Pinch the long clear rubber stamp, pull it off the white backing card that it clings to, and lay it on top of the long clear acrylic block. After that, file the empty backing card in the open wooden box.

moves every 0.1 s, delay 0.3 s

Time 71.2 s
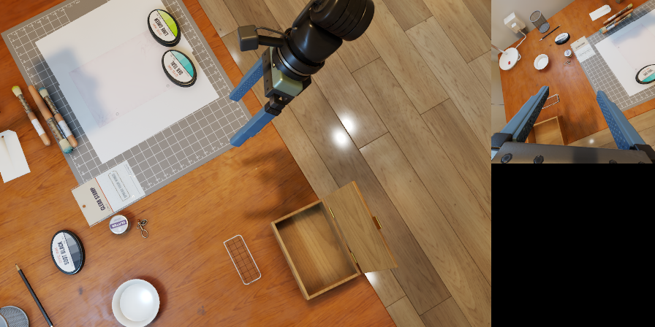C579 R497687304446578468498537593080e538653398

hold
R496498499501499500500
R489496497502497501500
R476491494504495502500
R463485491506492503500
R455482489507490504500
R451481489507488505500
R450480489508488505500
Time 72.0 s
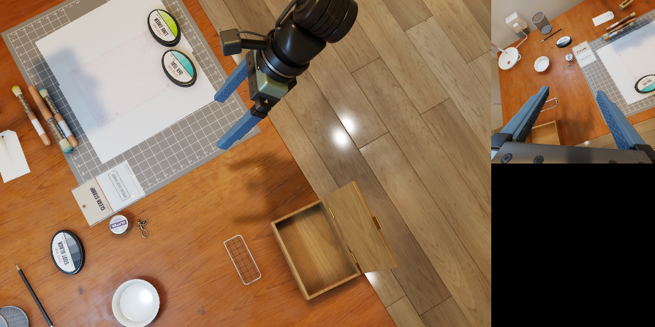C579 R487683301447578469490531595080e537653392

R450480488508488505500
R450480488508488505500
R450480488508488505500
R451481488508489505500
R454481489507489505500
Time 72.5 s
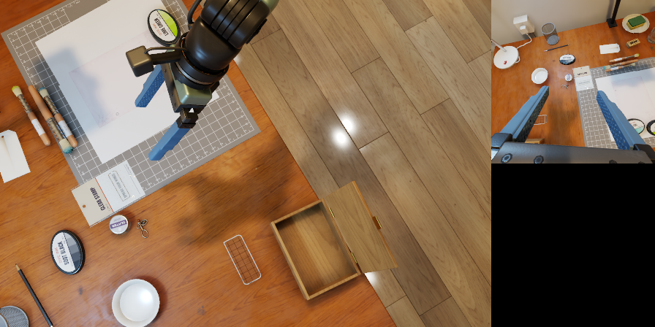C579 R462673296447579468469517594080e533652378

R463484491506491504500
R475490494504494503500
R486495497502496502500
hold
R500499500
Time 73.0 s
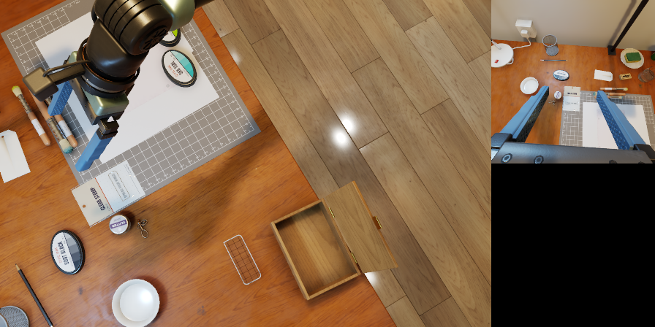C579 R438663290447579469451501587080e521644360

hold
hold
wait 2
R500502500e503502498
R500506500e503505498
R500510500e501509499
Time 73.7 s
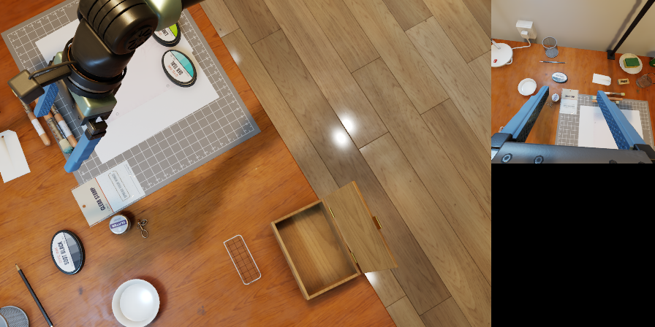C579 R436663290447579469449500586080e519643358

R500513500e500514500
R500516500e500517500
R500519500e500519500
R500523500e500521501
R500526500e501522502
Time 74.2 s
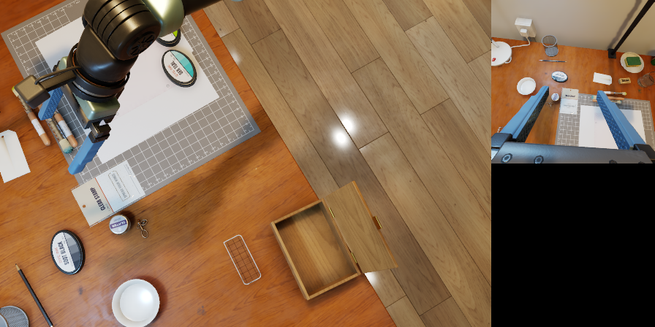C579 R436667290447579469449500586080e520647358

R500524500e501521501
R500520500e500520500
R500519500e500520500
R500519500e500520500
R500520500e500520500
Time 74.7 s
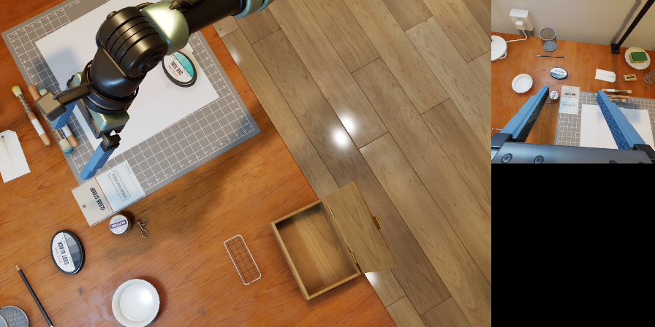C579 R436681290447579469449500586080e520660358

R500519500e500520500
R500520500e500520500
R500519500e500520500
R500521500e500520500
R500520500e500520500
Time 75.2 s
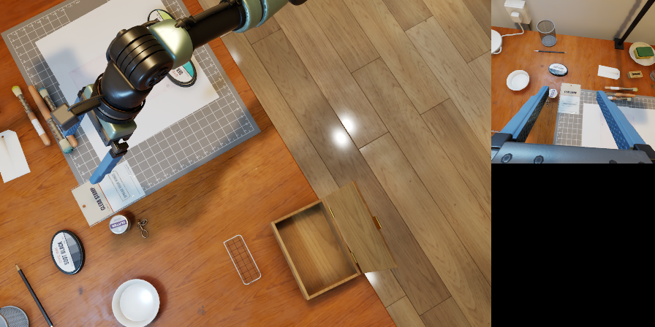C579 R436691290447579469449500586080e520669358

R500519500e500520500
R500520500e500520500
R500520500e500520500
R500520500e500520500
R500519500e500520500
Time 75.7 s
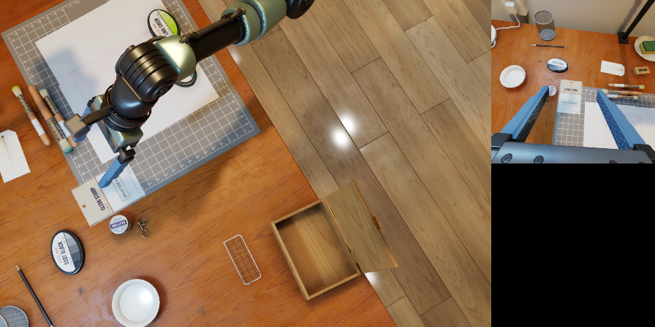C579 R436702290447579469449500586080e520680358

R500520500e500520500
R500520500e500520500
R500521500e500520500
R500520500e500520500
R500520500e500520500
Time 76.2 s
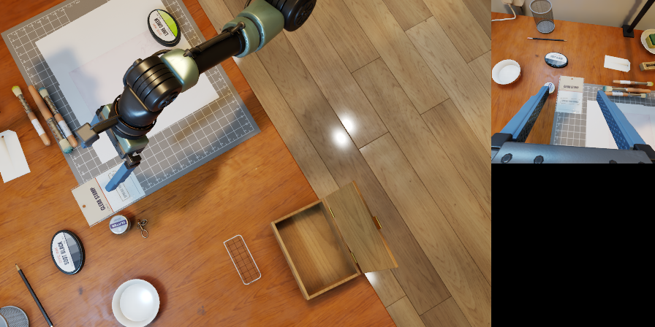C579 R436713290447579469449500586080e520691358

R500520500e500520500
R500520500e500520500
R500519500e500520500
R500520500e500520500
R500520500e500520500
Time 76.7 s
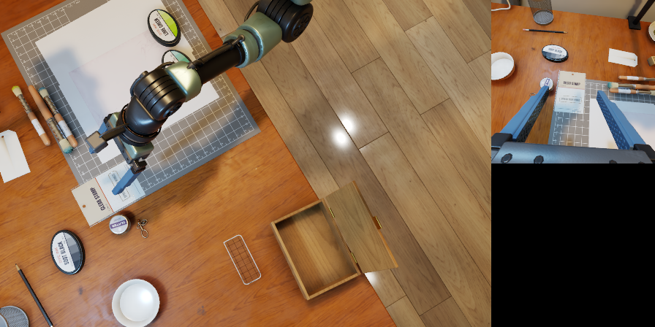C579 R436724290447579469449500586080e520703358

R500519500e500520500
R500520500e500520500
R500520500e500520500
R500519500e500520499
R500516500e500520498
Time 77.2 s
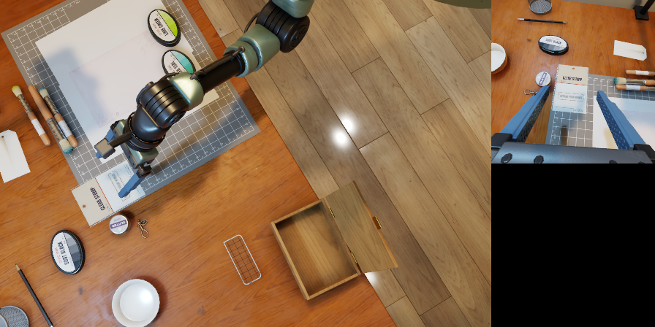C579 R436735290447579469449500586080e520714358

R500513500e499518498
R500510500e499512499
R500506500e500506500
hold
hold
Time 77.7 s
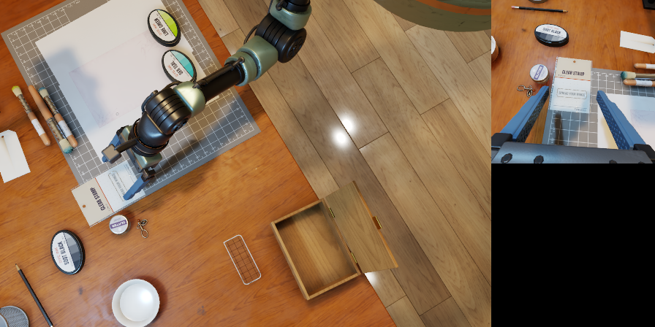C579 R436745290447579469449500586080e520725357

R499502500
R498506499
R496511498
R493519496500501500500
R491525495
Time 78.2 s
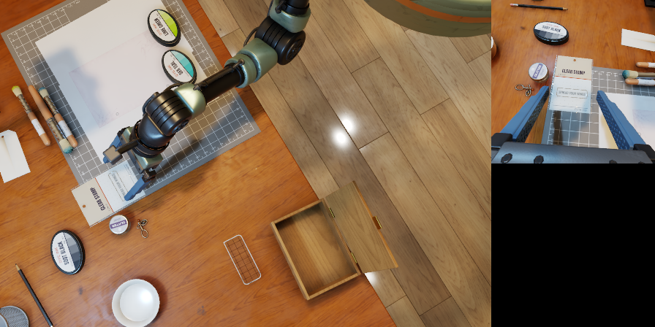C579 R436746290447579469449500586080e520726357

R493523496
R497516498
R499509500
R500505500
hold
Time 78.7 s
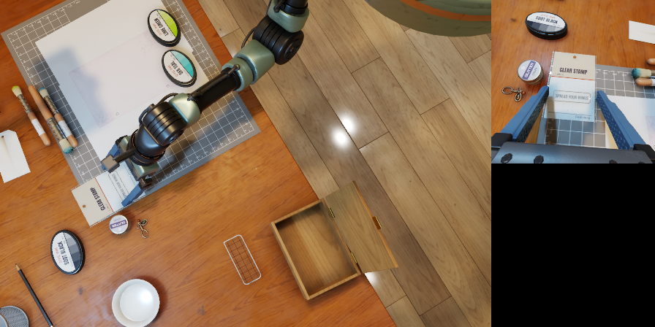C579 R432756288447579469450500586080e519726358

hold
R501503500500500500460
R501502500500500500460
R501503500500500499460
R500503500500500499460
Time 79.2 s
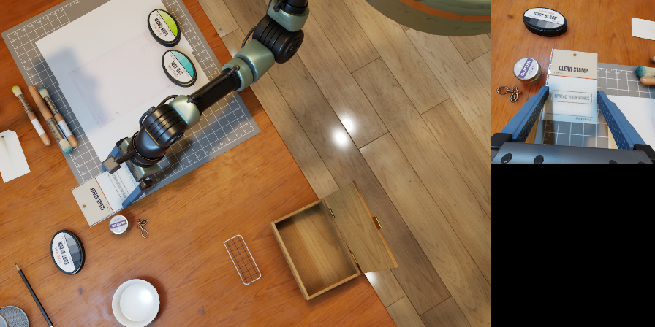C579 R432758288447579469450500586080e519726358

R500503500500500500490
R500503500501500500490
R500503500501500499490
hold
hold
hold
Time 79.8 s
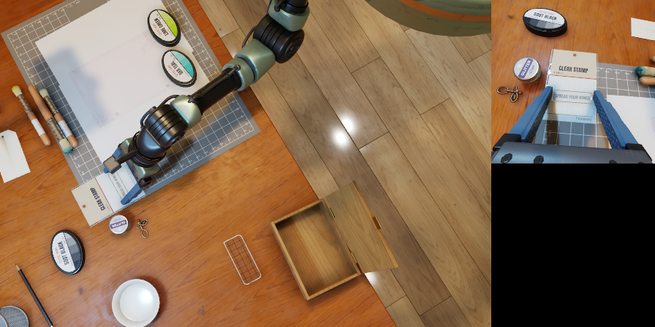C579 R432758288446578469450500587068e519726358

hold
R500501500
R500497500
R500487500
R500477500
R500478500
R500485500
R500493500
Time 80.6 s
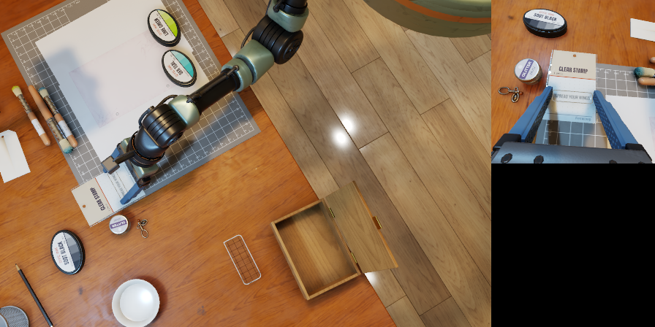C579 R432756288447579469450500587068e519726358

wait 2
R500500500
R501500499
R506499497
R514497494
R527496488
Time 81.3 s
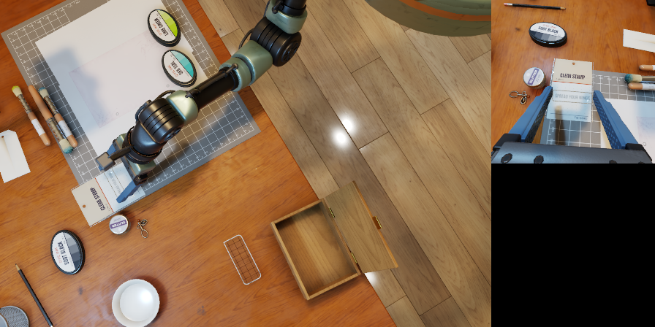C579 R432749288447579469450500587068e518725356

R538495483500501500500
R544494480e518503496
R546495479500501500500e518501495
R547496478500501500500e516500495
R547498479500501500500
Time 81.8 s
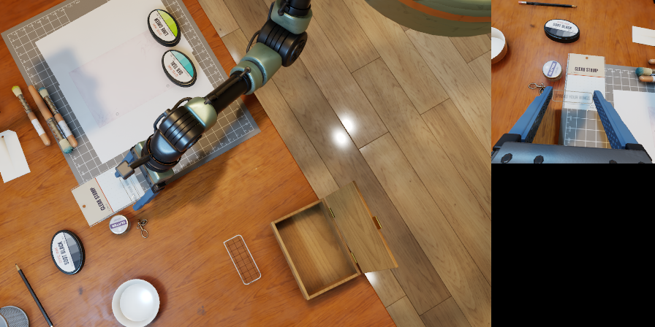C579 R443747283446579470450500587068e522726356

R548499479500501499500
R548499478500502499500
R547500478
R547500479500501500500
R547500479
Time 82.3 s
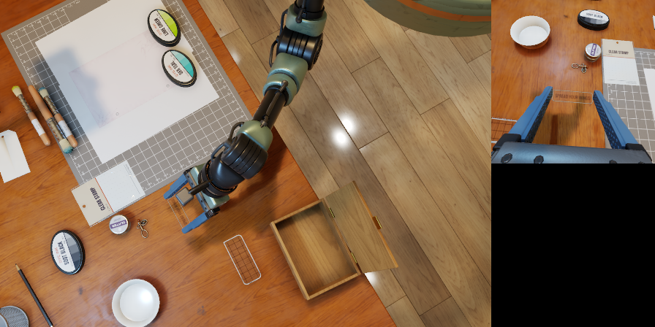C579 R469745271446579471452500588068e530726353

R547500478500501500500
R544501480
R541501482500501499500e517489487
R528504488
R514508493500500500500
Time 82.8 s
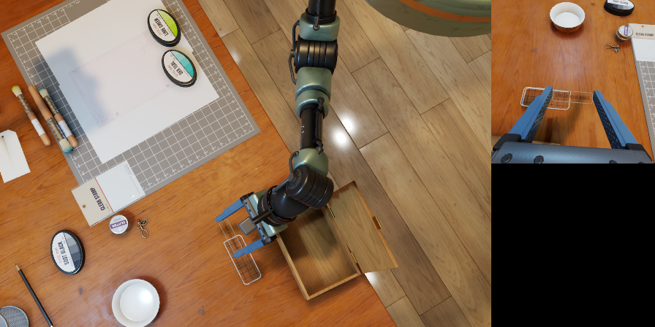C579 R496745258445579472455500589068e538722346

R504506497
hold
hold
hold
hold
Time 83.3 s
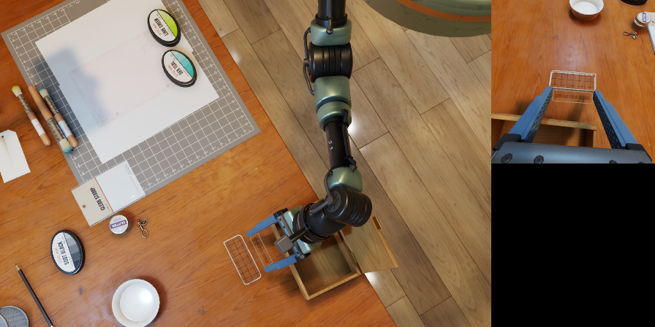C579 R509748252445579473455500590068e543718342

R496503498
R491506495
R483509491
R477512489
R481513491
R490512495
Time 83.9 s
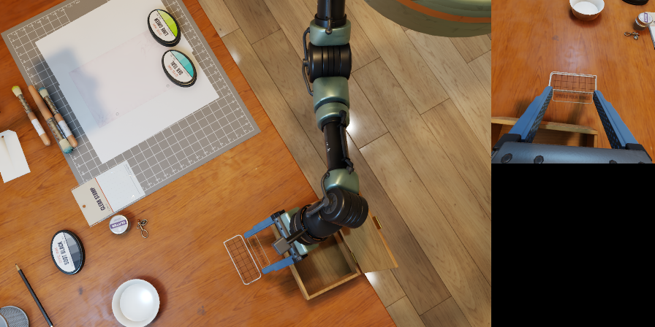C579 R507749251445579473455500589068e542718342

R497509498
R499505499499500500512
hold
R500500501500500500500
hold
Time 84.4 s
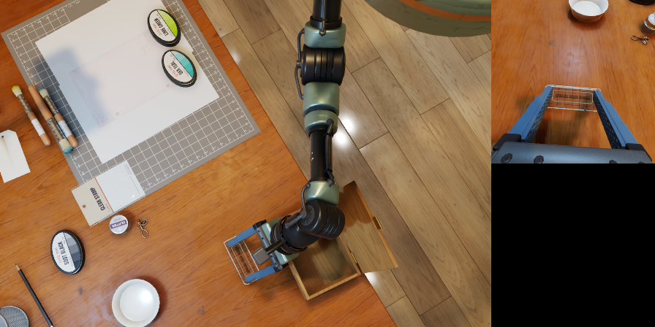C579 R499755247445579473455500589068e539716339

hold
hold
R503496501
R506491504500500500493
R503484509
R496480513500500500482
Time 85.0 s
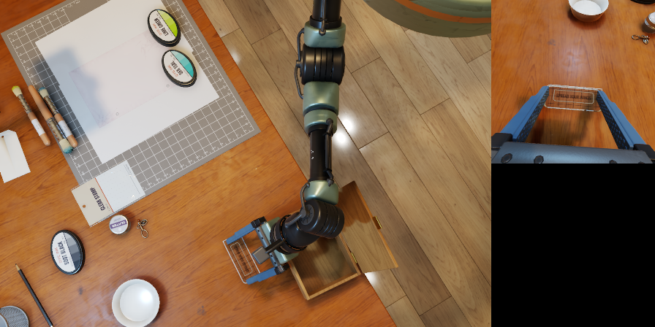C579 R499755248445579472455500590080e539716340

R477484515
R458492516500499500486
R449495517
R448496517500499500496e486504506
R449497516
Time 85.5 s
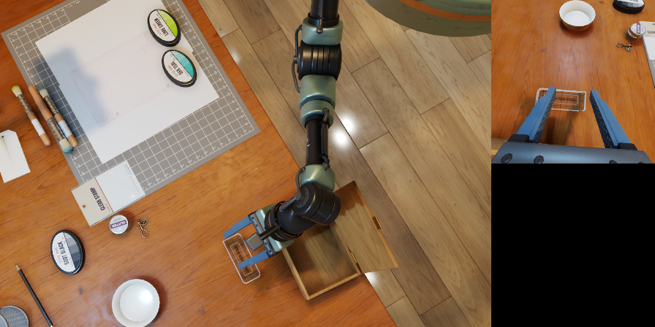C579 R493747254445579472455500589050e538719343

R449499516
R449500517500499500500
R449499517
R449500517500499501500
R449501516
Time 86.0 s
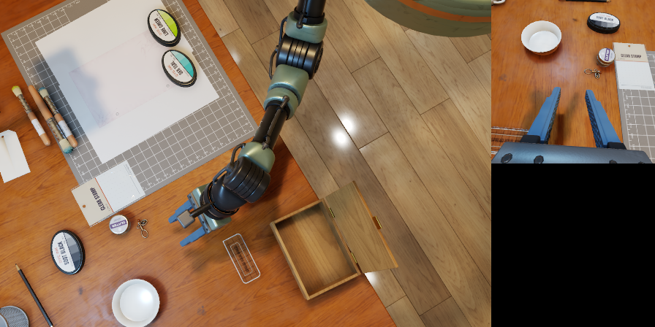C579 R462746264446579471453501588041e527721347

R450502516500499500500
R450502516500499500500
R451503516
R455503515e481489497
R467502511500499500500
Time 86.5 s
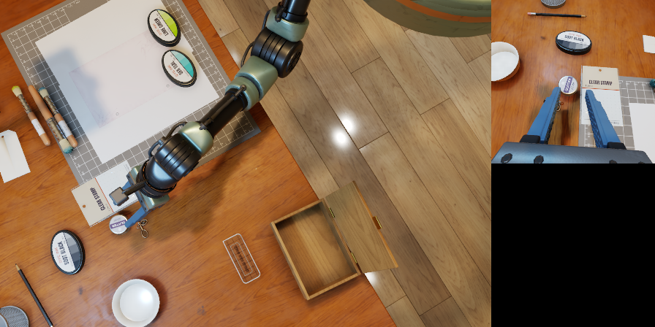C579 R437746273446579470452500588041e518719348

R480501507
R491501503
R497501501
hold
hold
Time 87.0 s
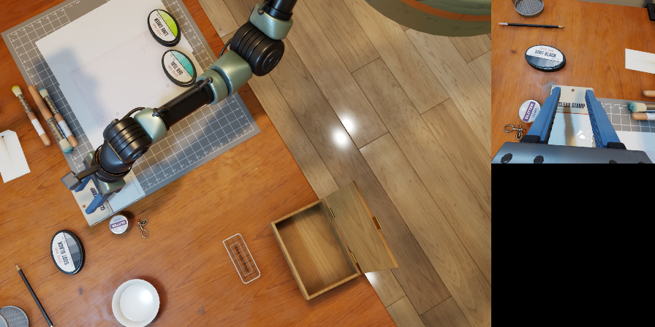C579 R418748279447579470451500587041e508714347

R497503498
R492509495
R484517491
R479523488
R486520491
R495515497
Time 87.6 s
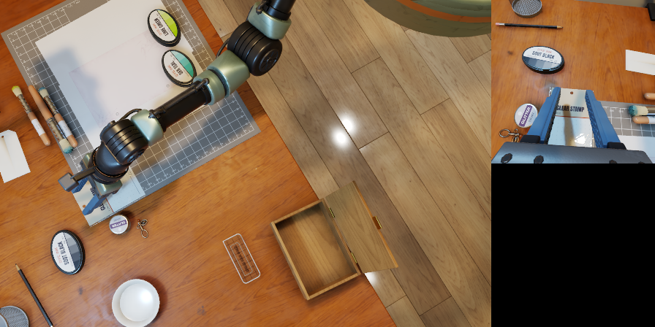C579 R416750278447579470451500587041e506713346

R499510500
R499505500
R500503500
hold
hold
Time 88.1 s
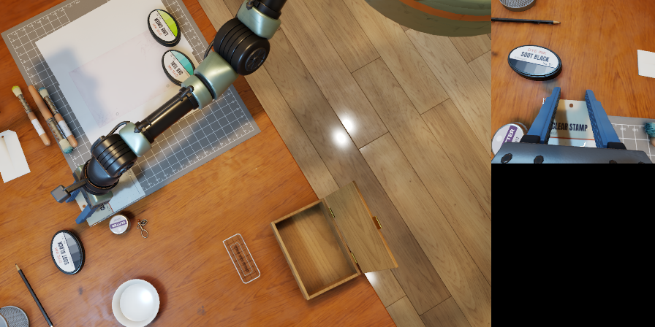C579 R410759275447579470451500587041e501707345

R501502500
R502501501
R505501503
R507500504
R507500504
R506499503
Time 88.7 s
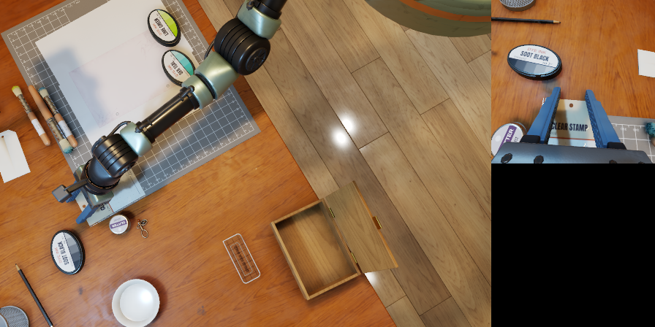C579 R411759275446579470451500587041e501707345

R505499502
R503499501
hold
hold
hold
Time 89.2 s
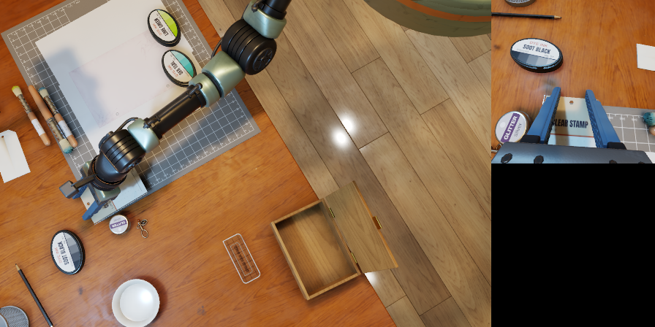C579 R414759277447579470451500587041e504711346

R502500501
R504500502
R506500503
R507500504
R508501505
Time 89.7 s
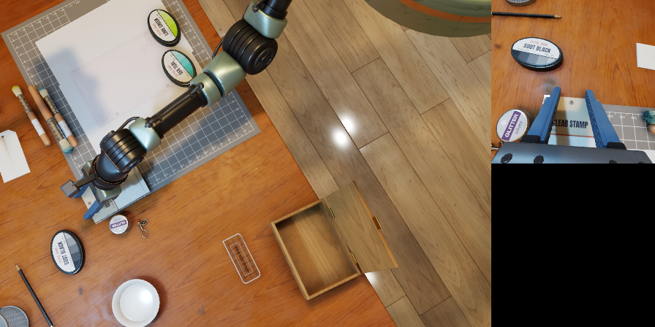C579 R415759277447579470451500587041e505713347

R508502505
R507504505
R508503505
R507503504
R505503503
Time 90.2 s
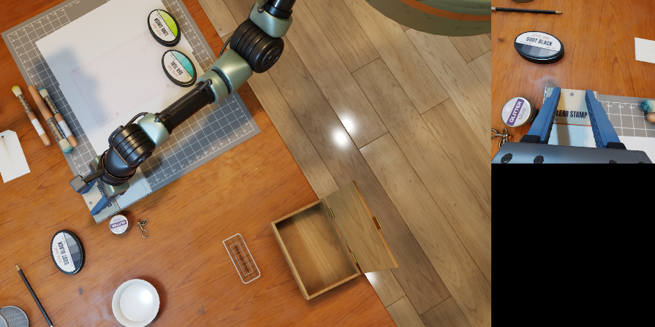C579 R418758279446579469451500587041e508716349

hold
hold
hold
R501500500
R499498499
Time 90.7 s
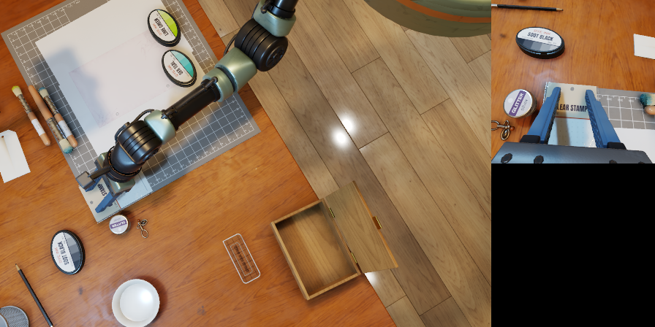C579 R421758281446578469451500587041e510719351

R490496494
R481497489e487481486
R482501489
R489505492
R496504498
R502501501
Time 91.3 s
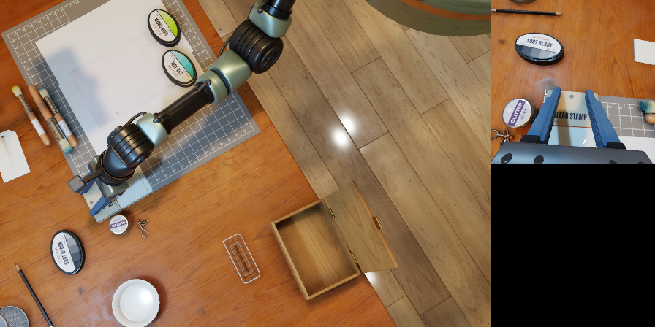C579 R416758278447579470451500587041e505712346

R503500502
R502500502
hold
hold
hold
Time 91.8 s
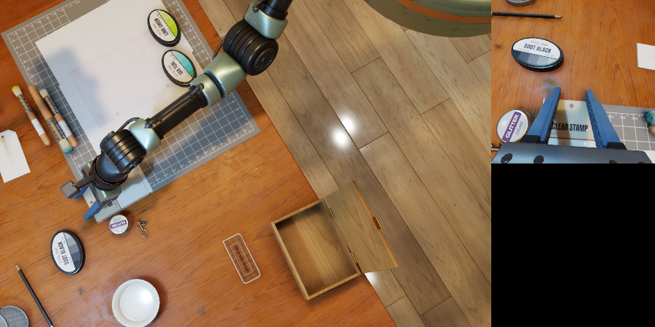C579 R415759277447579470451500587041e505712347

R501500500
R502499501
R503499501
R503500501
R502501501
R502501501
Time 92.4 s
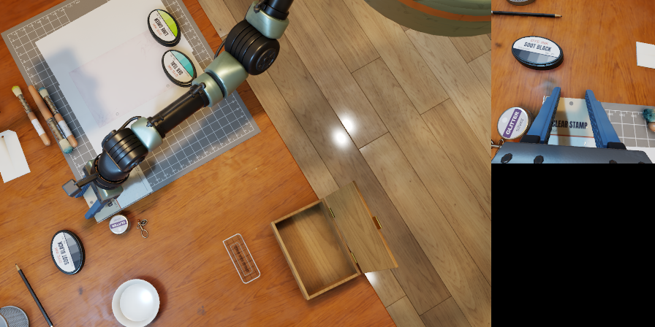C579 R415759278447579470451500587041e506713347

R502501501
R503501502
R503501502
R503501502
R504502502
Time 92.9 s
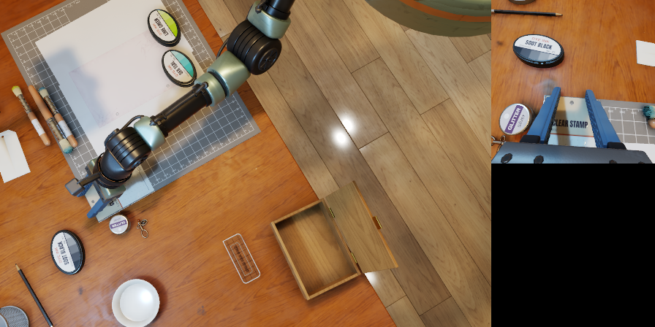C579 R417759278447579470451500587041e507714347

R504502503
R504502503
R504502502
hold
hold
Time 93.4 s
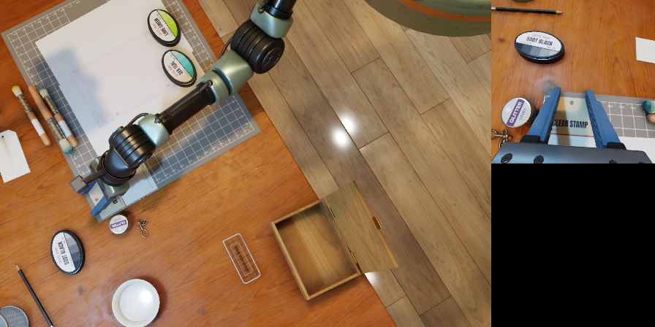C579 R418759279446579469451500587041e508716349

hold
R502502501
R504502502
R507502504
R510502506
R513502507
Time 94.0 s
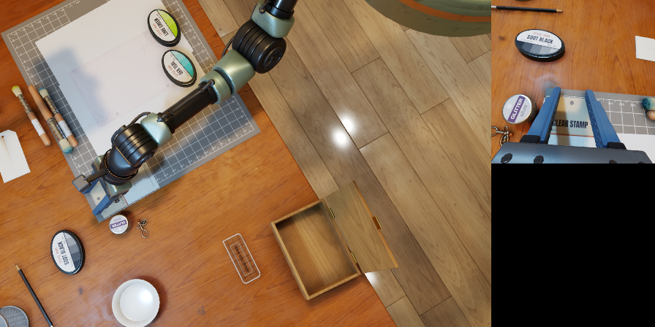C579 R419759280446579469451500587041e509717349

R515502508501500499500
R516503509
R516502510501500498500
R516502510
R516503510
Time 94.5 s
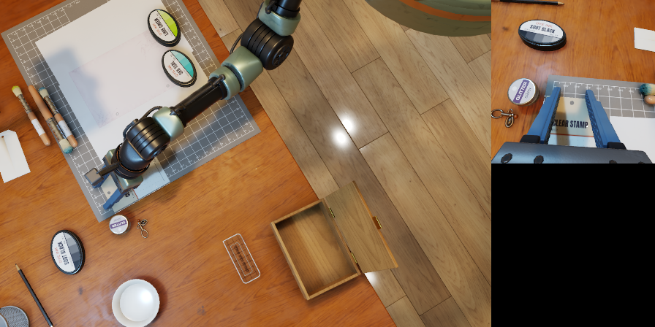C579 R426759283446579470451500587041e513721353

R517502510501500499500
R518502510
R518502510501500498500
R518502511
R519502511
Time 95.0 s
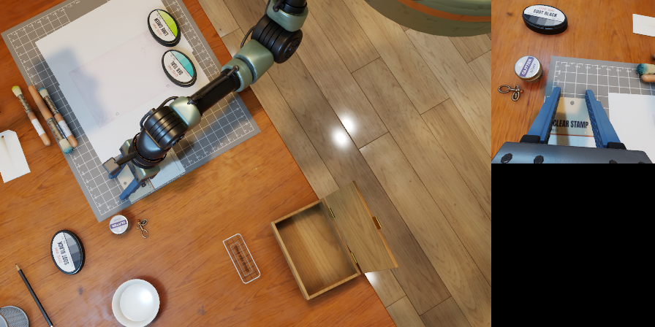C579 R435759289448580471451500587041e519727359

R519502511
R520502512
R520502512501500499500
R520502511
R521502511501500498500
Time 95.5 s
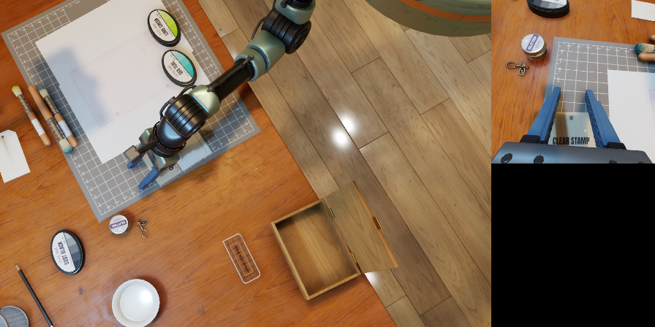C579 R444759294448581471451500587041e524731365

R520502512
R520502512
R521502512
R521503512
R521502512
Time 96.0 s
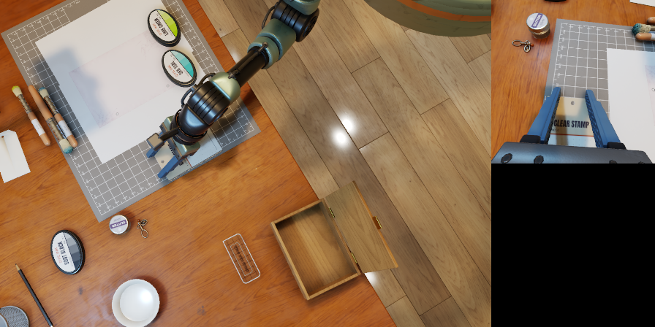C579 R454759300449581471451500587041e529734374

R522502512
R522502512500500500500
R522502513
R522502513500500500500
R521502512500500500500
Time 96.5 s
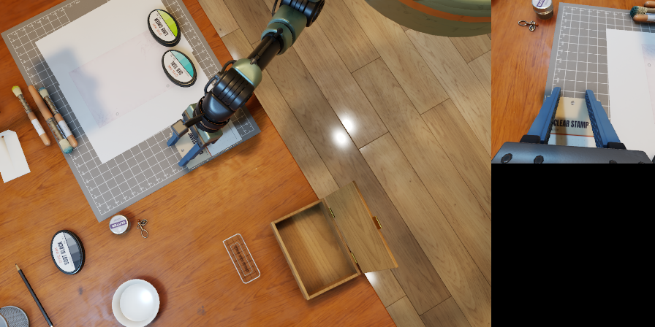C579 R465759306449581471451500587041e534736383

R521502512
R522503513500500500500
R522502513e502498522
R522502512
R521502511500500500500
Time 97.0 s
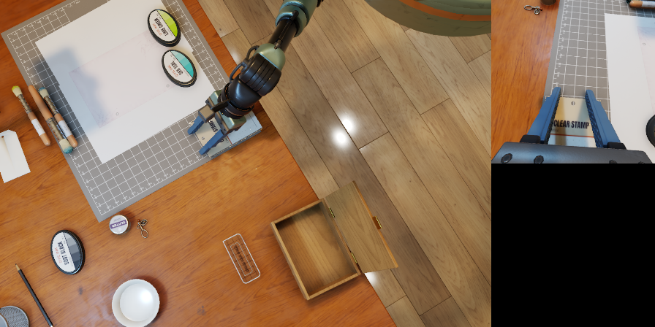C579 R478759313447579470451500587041e539737397

R517503510
R513502507
R508502504
R504500501
R502496501500500499495
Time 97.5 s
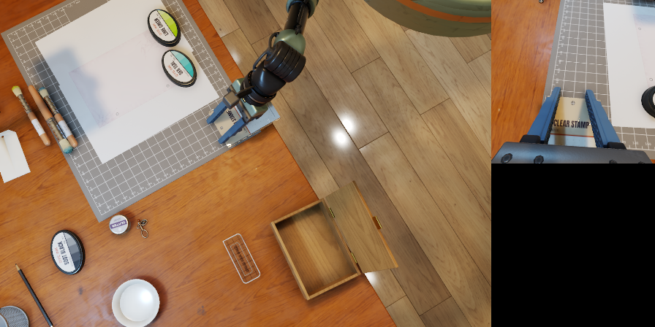C579 R486759319446578469451500587041e540735406

R507485503498500503500
R513477508496501508494
R522479513494501511500
R527486515493500512500
R523491513494500509500
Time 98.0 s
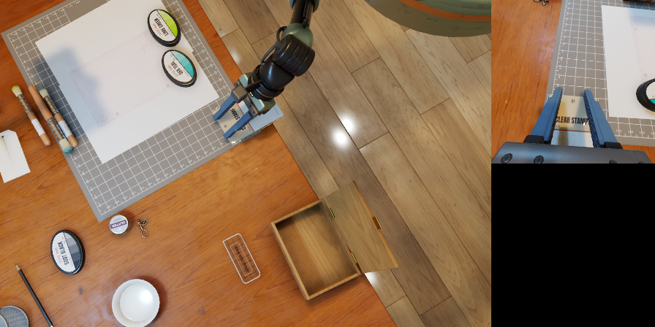C579 R490754320443576468451500587030e540735408

R515494509496500506500
R507497504
R502499501500500501497
R500500499500500500497
R500501499
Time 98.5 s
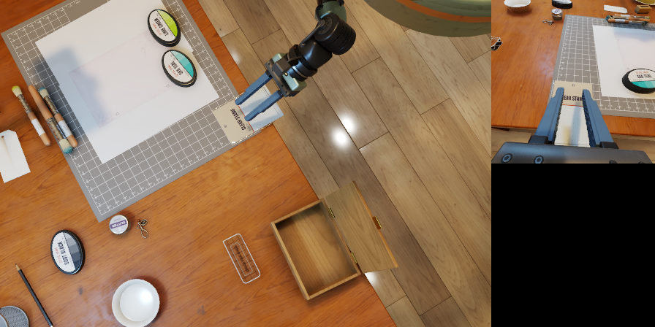C579 R501748327432562461451500587030e540730423

hold
hold
R502500502498501500500
R505499503494502499500
R508499504490503498500
R511499506486505497500
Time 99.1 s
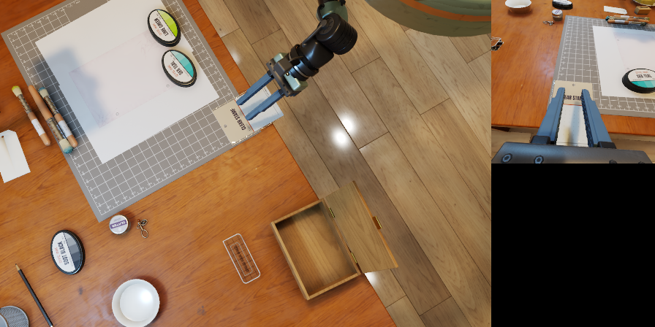C579 R501748327431561461451501587027e540729424

R513498508483506496500
R513498508482506496500
R513498508483506497500
R513499508483506497500
R514499508482506497500
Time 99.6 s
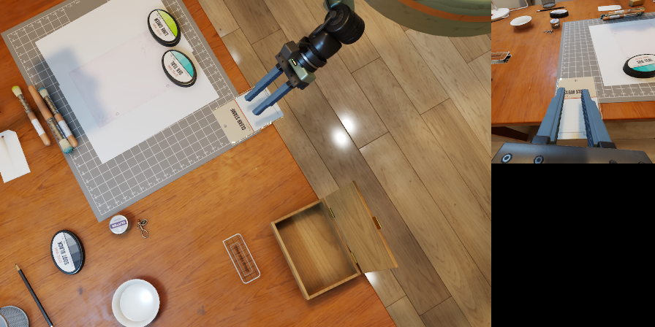C579 R506747329431555454458521588027e540725432

R514500508482506496500
R513501508482506496500
R513501508482506497500e495495505
R513501508482506497500e495498502
R513502508482506496500
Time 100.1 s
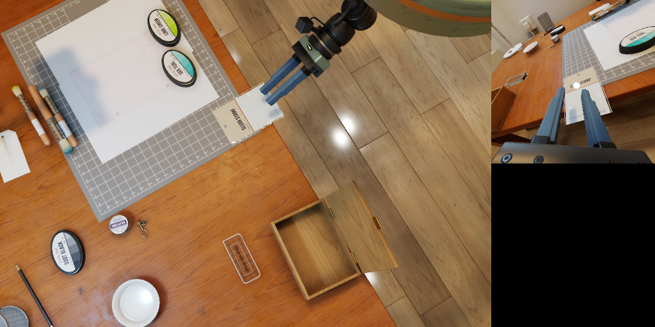C579 R514747334428542445470552580027e540718442

R512503507483506496500
R511504507483506496500
R509506506482506496500
R507507504482506496500
R506509503482506496500
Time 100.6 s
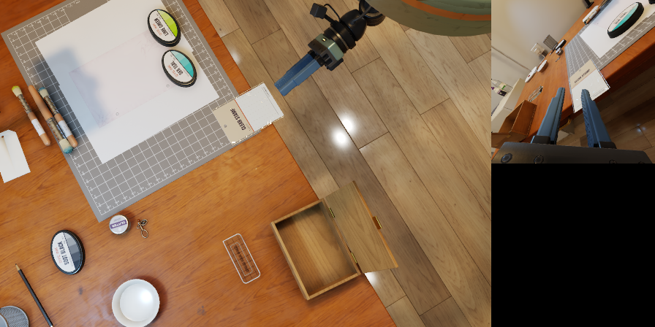C579 R521748338424527441481578560027e538717443

R504511502482506497500
R501513501483506497500
R499514500483506496500
R499515500483506496500
R499514499484505497500
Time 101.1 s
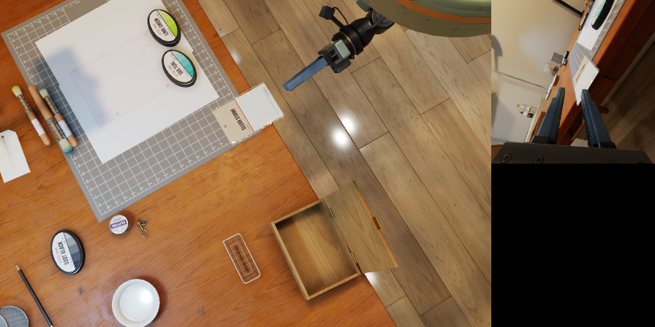C579 R525753340418510444493596528027e540722436

R499511499489504497500
R499507500493503498500
hold
hold
hold
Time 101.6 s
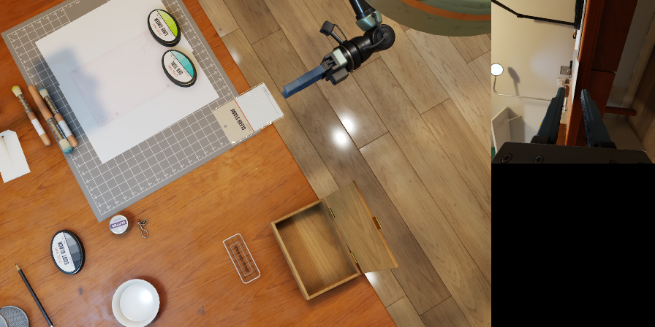C579 R525759340414501450499600503027e542727429

R497500498
R493500496500500499495
R487500493
R483501490500500500492
R483501490
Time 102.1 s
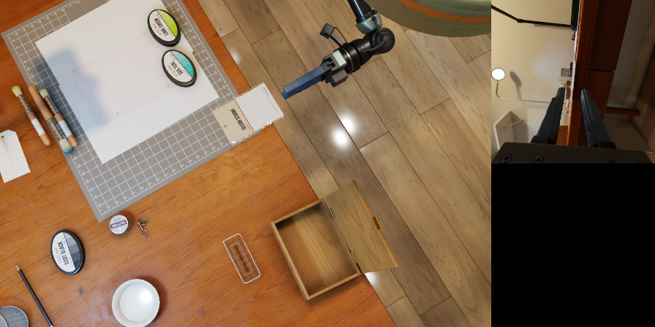C579 R524760340413500451500600500027e542727428

R486500491500500500497
R490499494
R495500497
hold
R500500500
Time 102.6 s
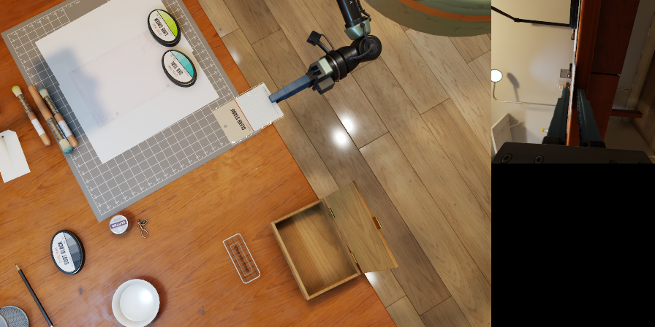C579 R516760335413500451500600500012e541728427

R500500500500499500488
R500500500
R500500500500500500500
hold
hold
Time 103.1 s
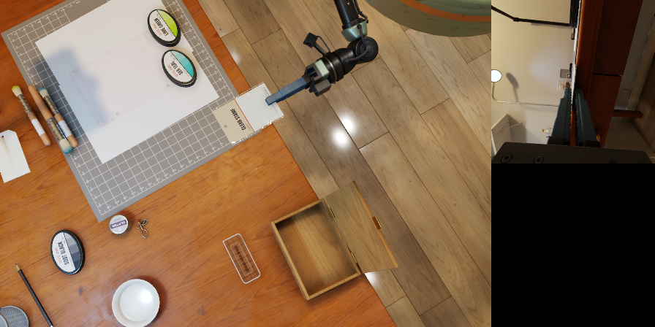C579 R514760335413500450500600500001e541727428

R500496500
R500491499
R501481495502497499500
R503473490503494499500
R504473481505490498500
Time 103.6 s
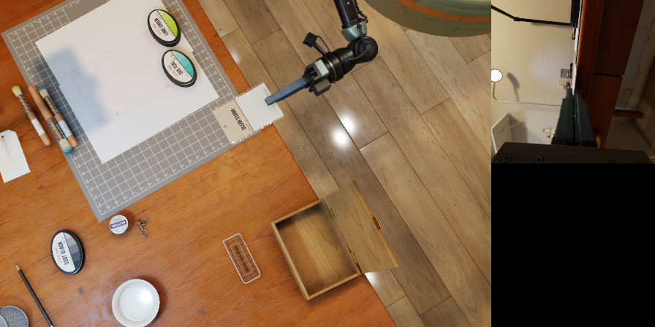C579 R514759335413500451500600500000e541727428

R506477474508486498500
R507478472509484498500e489495508
R507479472508484498500e490496505
R508480471508484497500e493498503
R508481471508484497500
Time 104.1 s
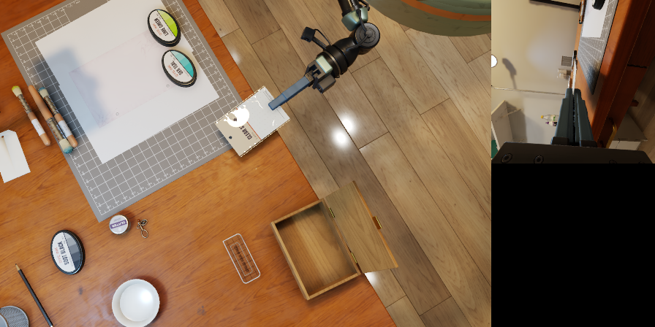C579 R516747327421507439503600509000e538724433

R508482471508484498500
R508482470508484498500
R509484470509484497500
R510485470509484497500
R510487469509483498500
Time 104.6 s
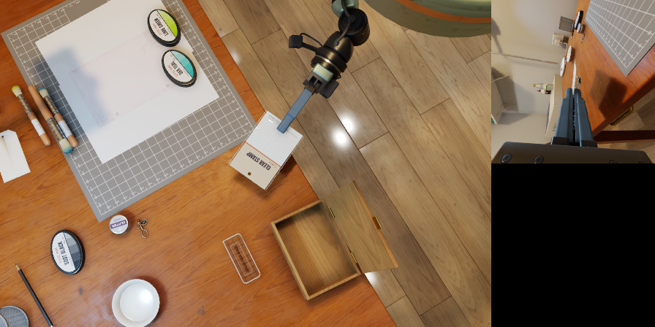C579 R520736310444522420503597525000e535724434

R510488469509483498500
R510488469509484497500
R511490469509484497500
R511492469509483497500
R511492469508483497500
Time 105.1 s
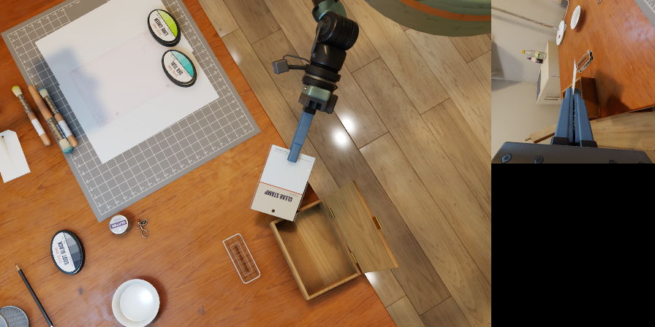C579 R524728293471539412497591541000e532732418

R511493469508484497500
R510495469509484497500
R510497468509484498500
R510499468508484498500
R509500470508485497500e505483450
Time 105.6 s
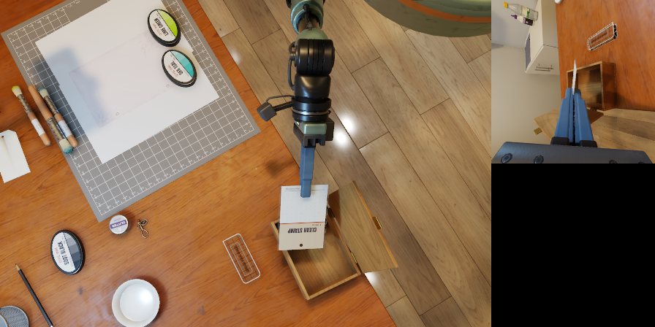C579 R530723276500554416488584553000e537737387

R508501473507486497500e504481456
R506505481505490499500
R502508491502495500500
R501505497
hold
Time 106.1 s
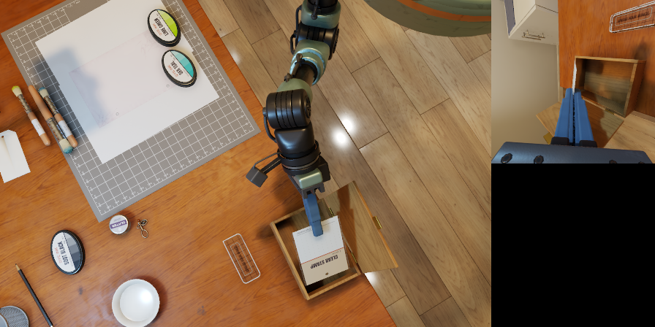C579 R535722258529566430474575561000e539728355

hold
hold
R500505500
R500511500501500500500
R500519500
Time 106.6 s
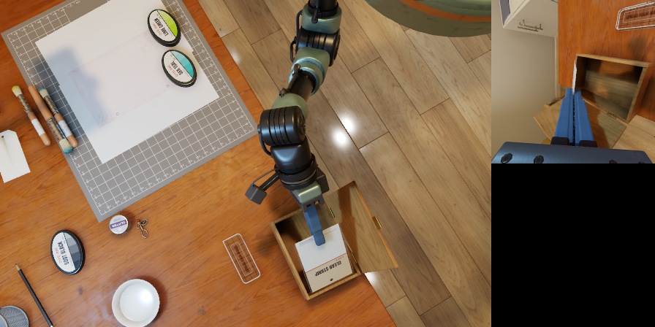C579 R536724256530567432472575561000e539728355

R500526500
R500527500
R500523500
R500515500
R501507500500500500510
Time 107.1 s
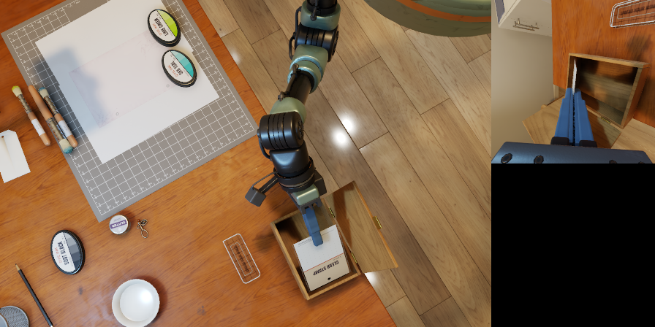C579 R536734256530567432472574561000e539730361

R501503499500500500508
R501502499502500501514
R500504500506500503500
R498508503510500505512
R496512506513500506500
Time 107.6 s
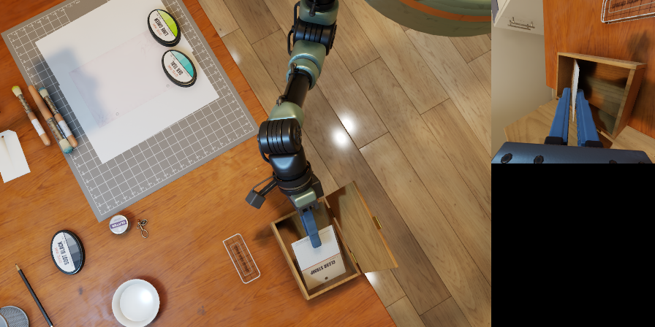C579 R536740256530568433472574562006e539731362

R496515509515500507500
R496516509516500507500
R496517509516500507500
R496517508515500507500
R497515507514500507503
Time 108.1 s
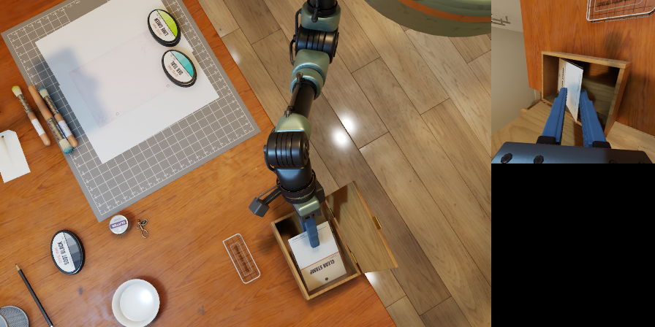C579 R535745259524582447466558574019e539728356

R498511505510500505500
R498507503506500503500
R499503501503500501500
Re504498498
hold
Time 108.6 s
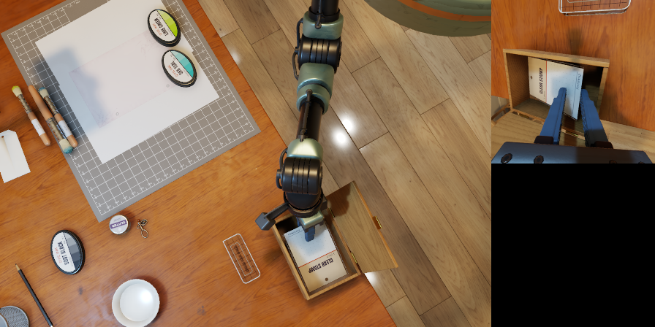C579 R533754263513595472461531587022e539723348

hold
hold
hold
R500497501
R499493502
R498486504
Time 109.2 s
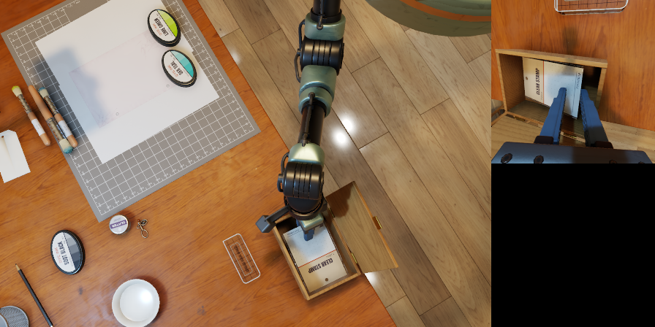C579 R533754263512596473461529587022e540723348

R498481505500500500510
R498482504
R498487503
R499489502
R499490502
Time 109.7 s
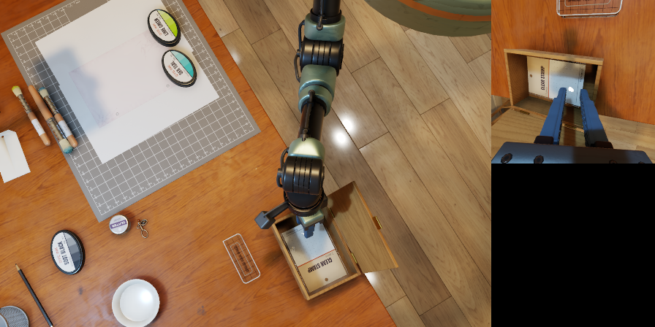C579 R532747265512595473461530587032e540722346

R499489501499500500500
R499488501e488499498
R499489502e476500500
R499486500499500499500e466498500
R500487500e458495501
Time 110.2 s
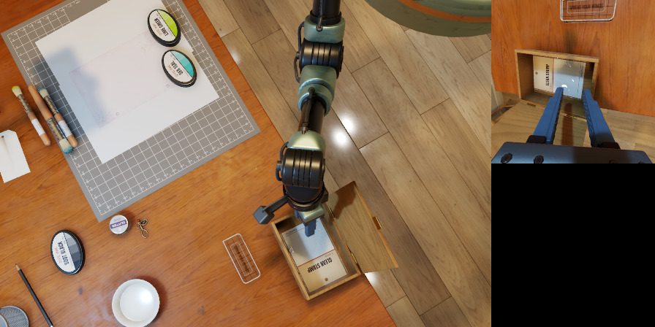C579 R532741266512595472461530587032e538721345

R498488506499500499521e459494505
R497477511496500498500e465495507
R496466512493500496540e468494507
R495465511492500495527e473494507
R496470509493500496519e481496506
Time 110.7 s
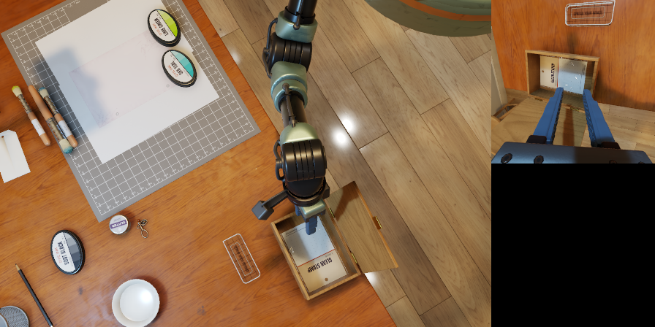C579 R531733267513594470461533586039e518719347

R498479506495499497500e488497503
R499488504497499498500e494499502
R499495501e498500501
Re499500500
R500500500
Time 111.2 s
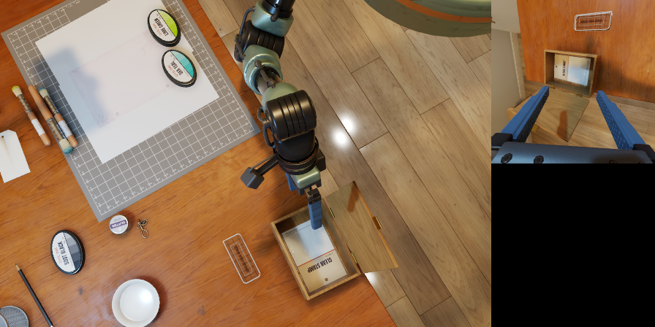C579 R529718272519589458464546581080e509717349

hold
hold
hold
hold
hold
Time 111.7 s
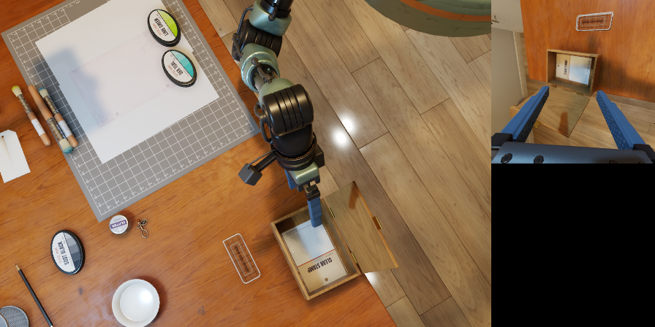C579 R529717273520588458464547581080e508716349

hold
hold
hold
hold
hold
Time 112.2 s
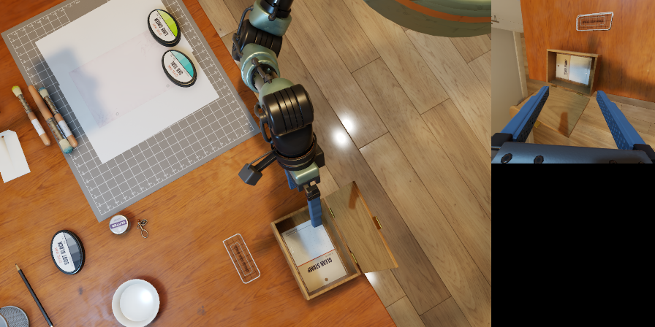C579 R529717273520588458464547581080e508716349

done
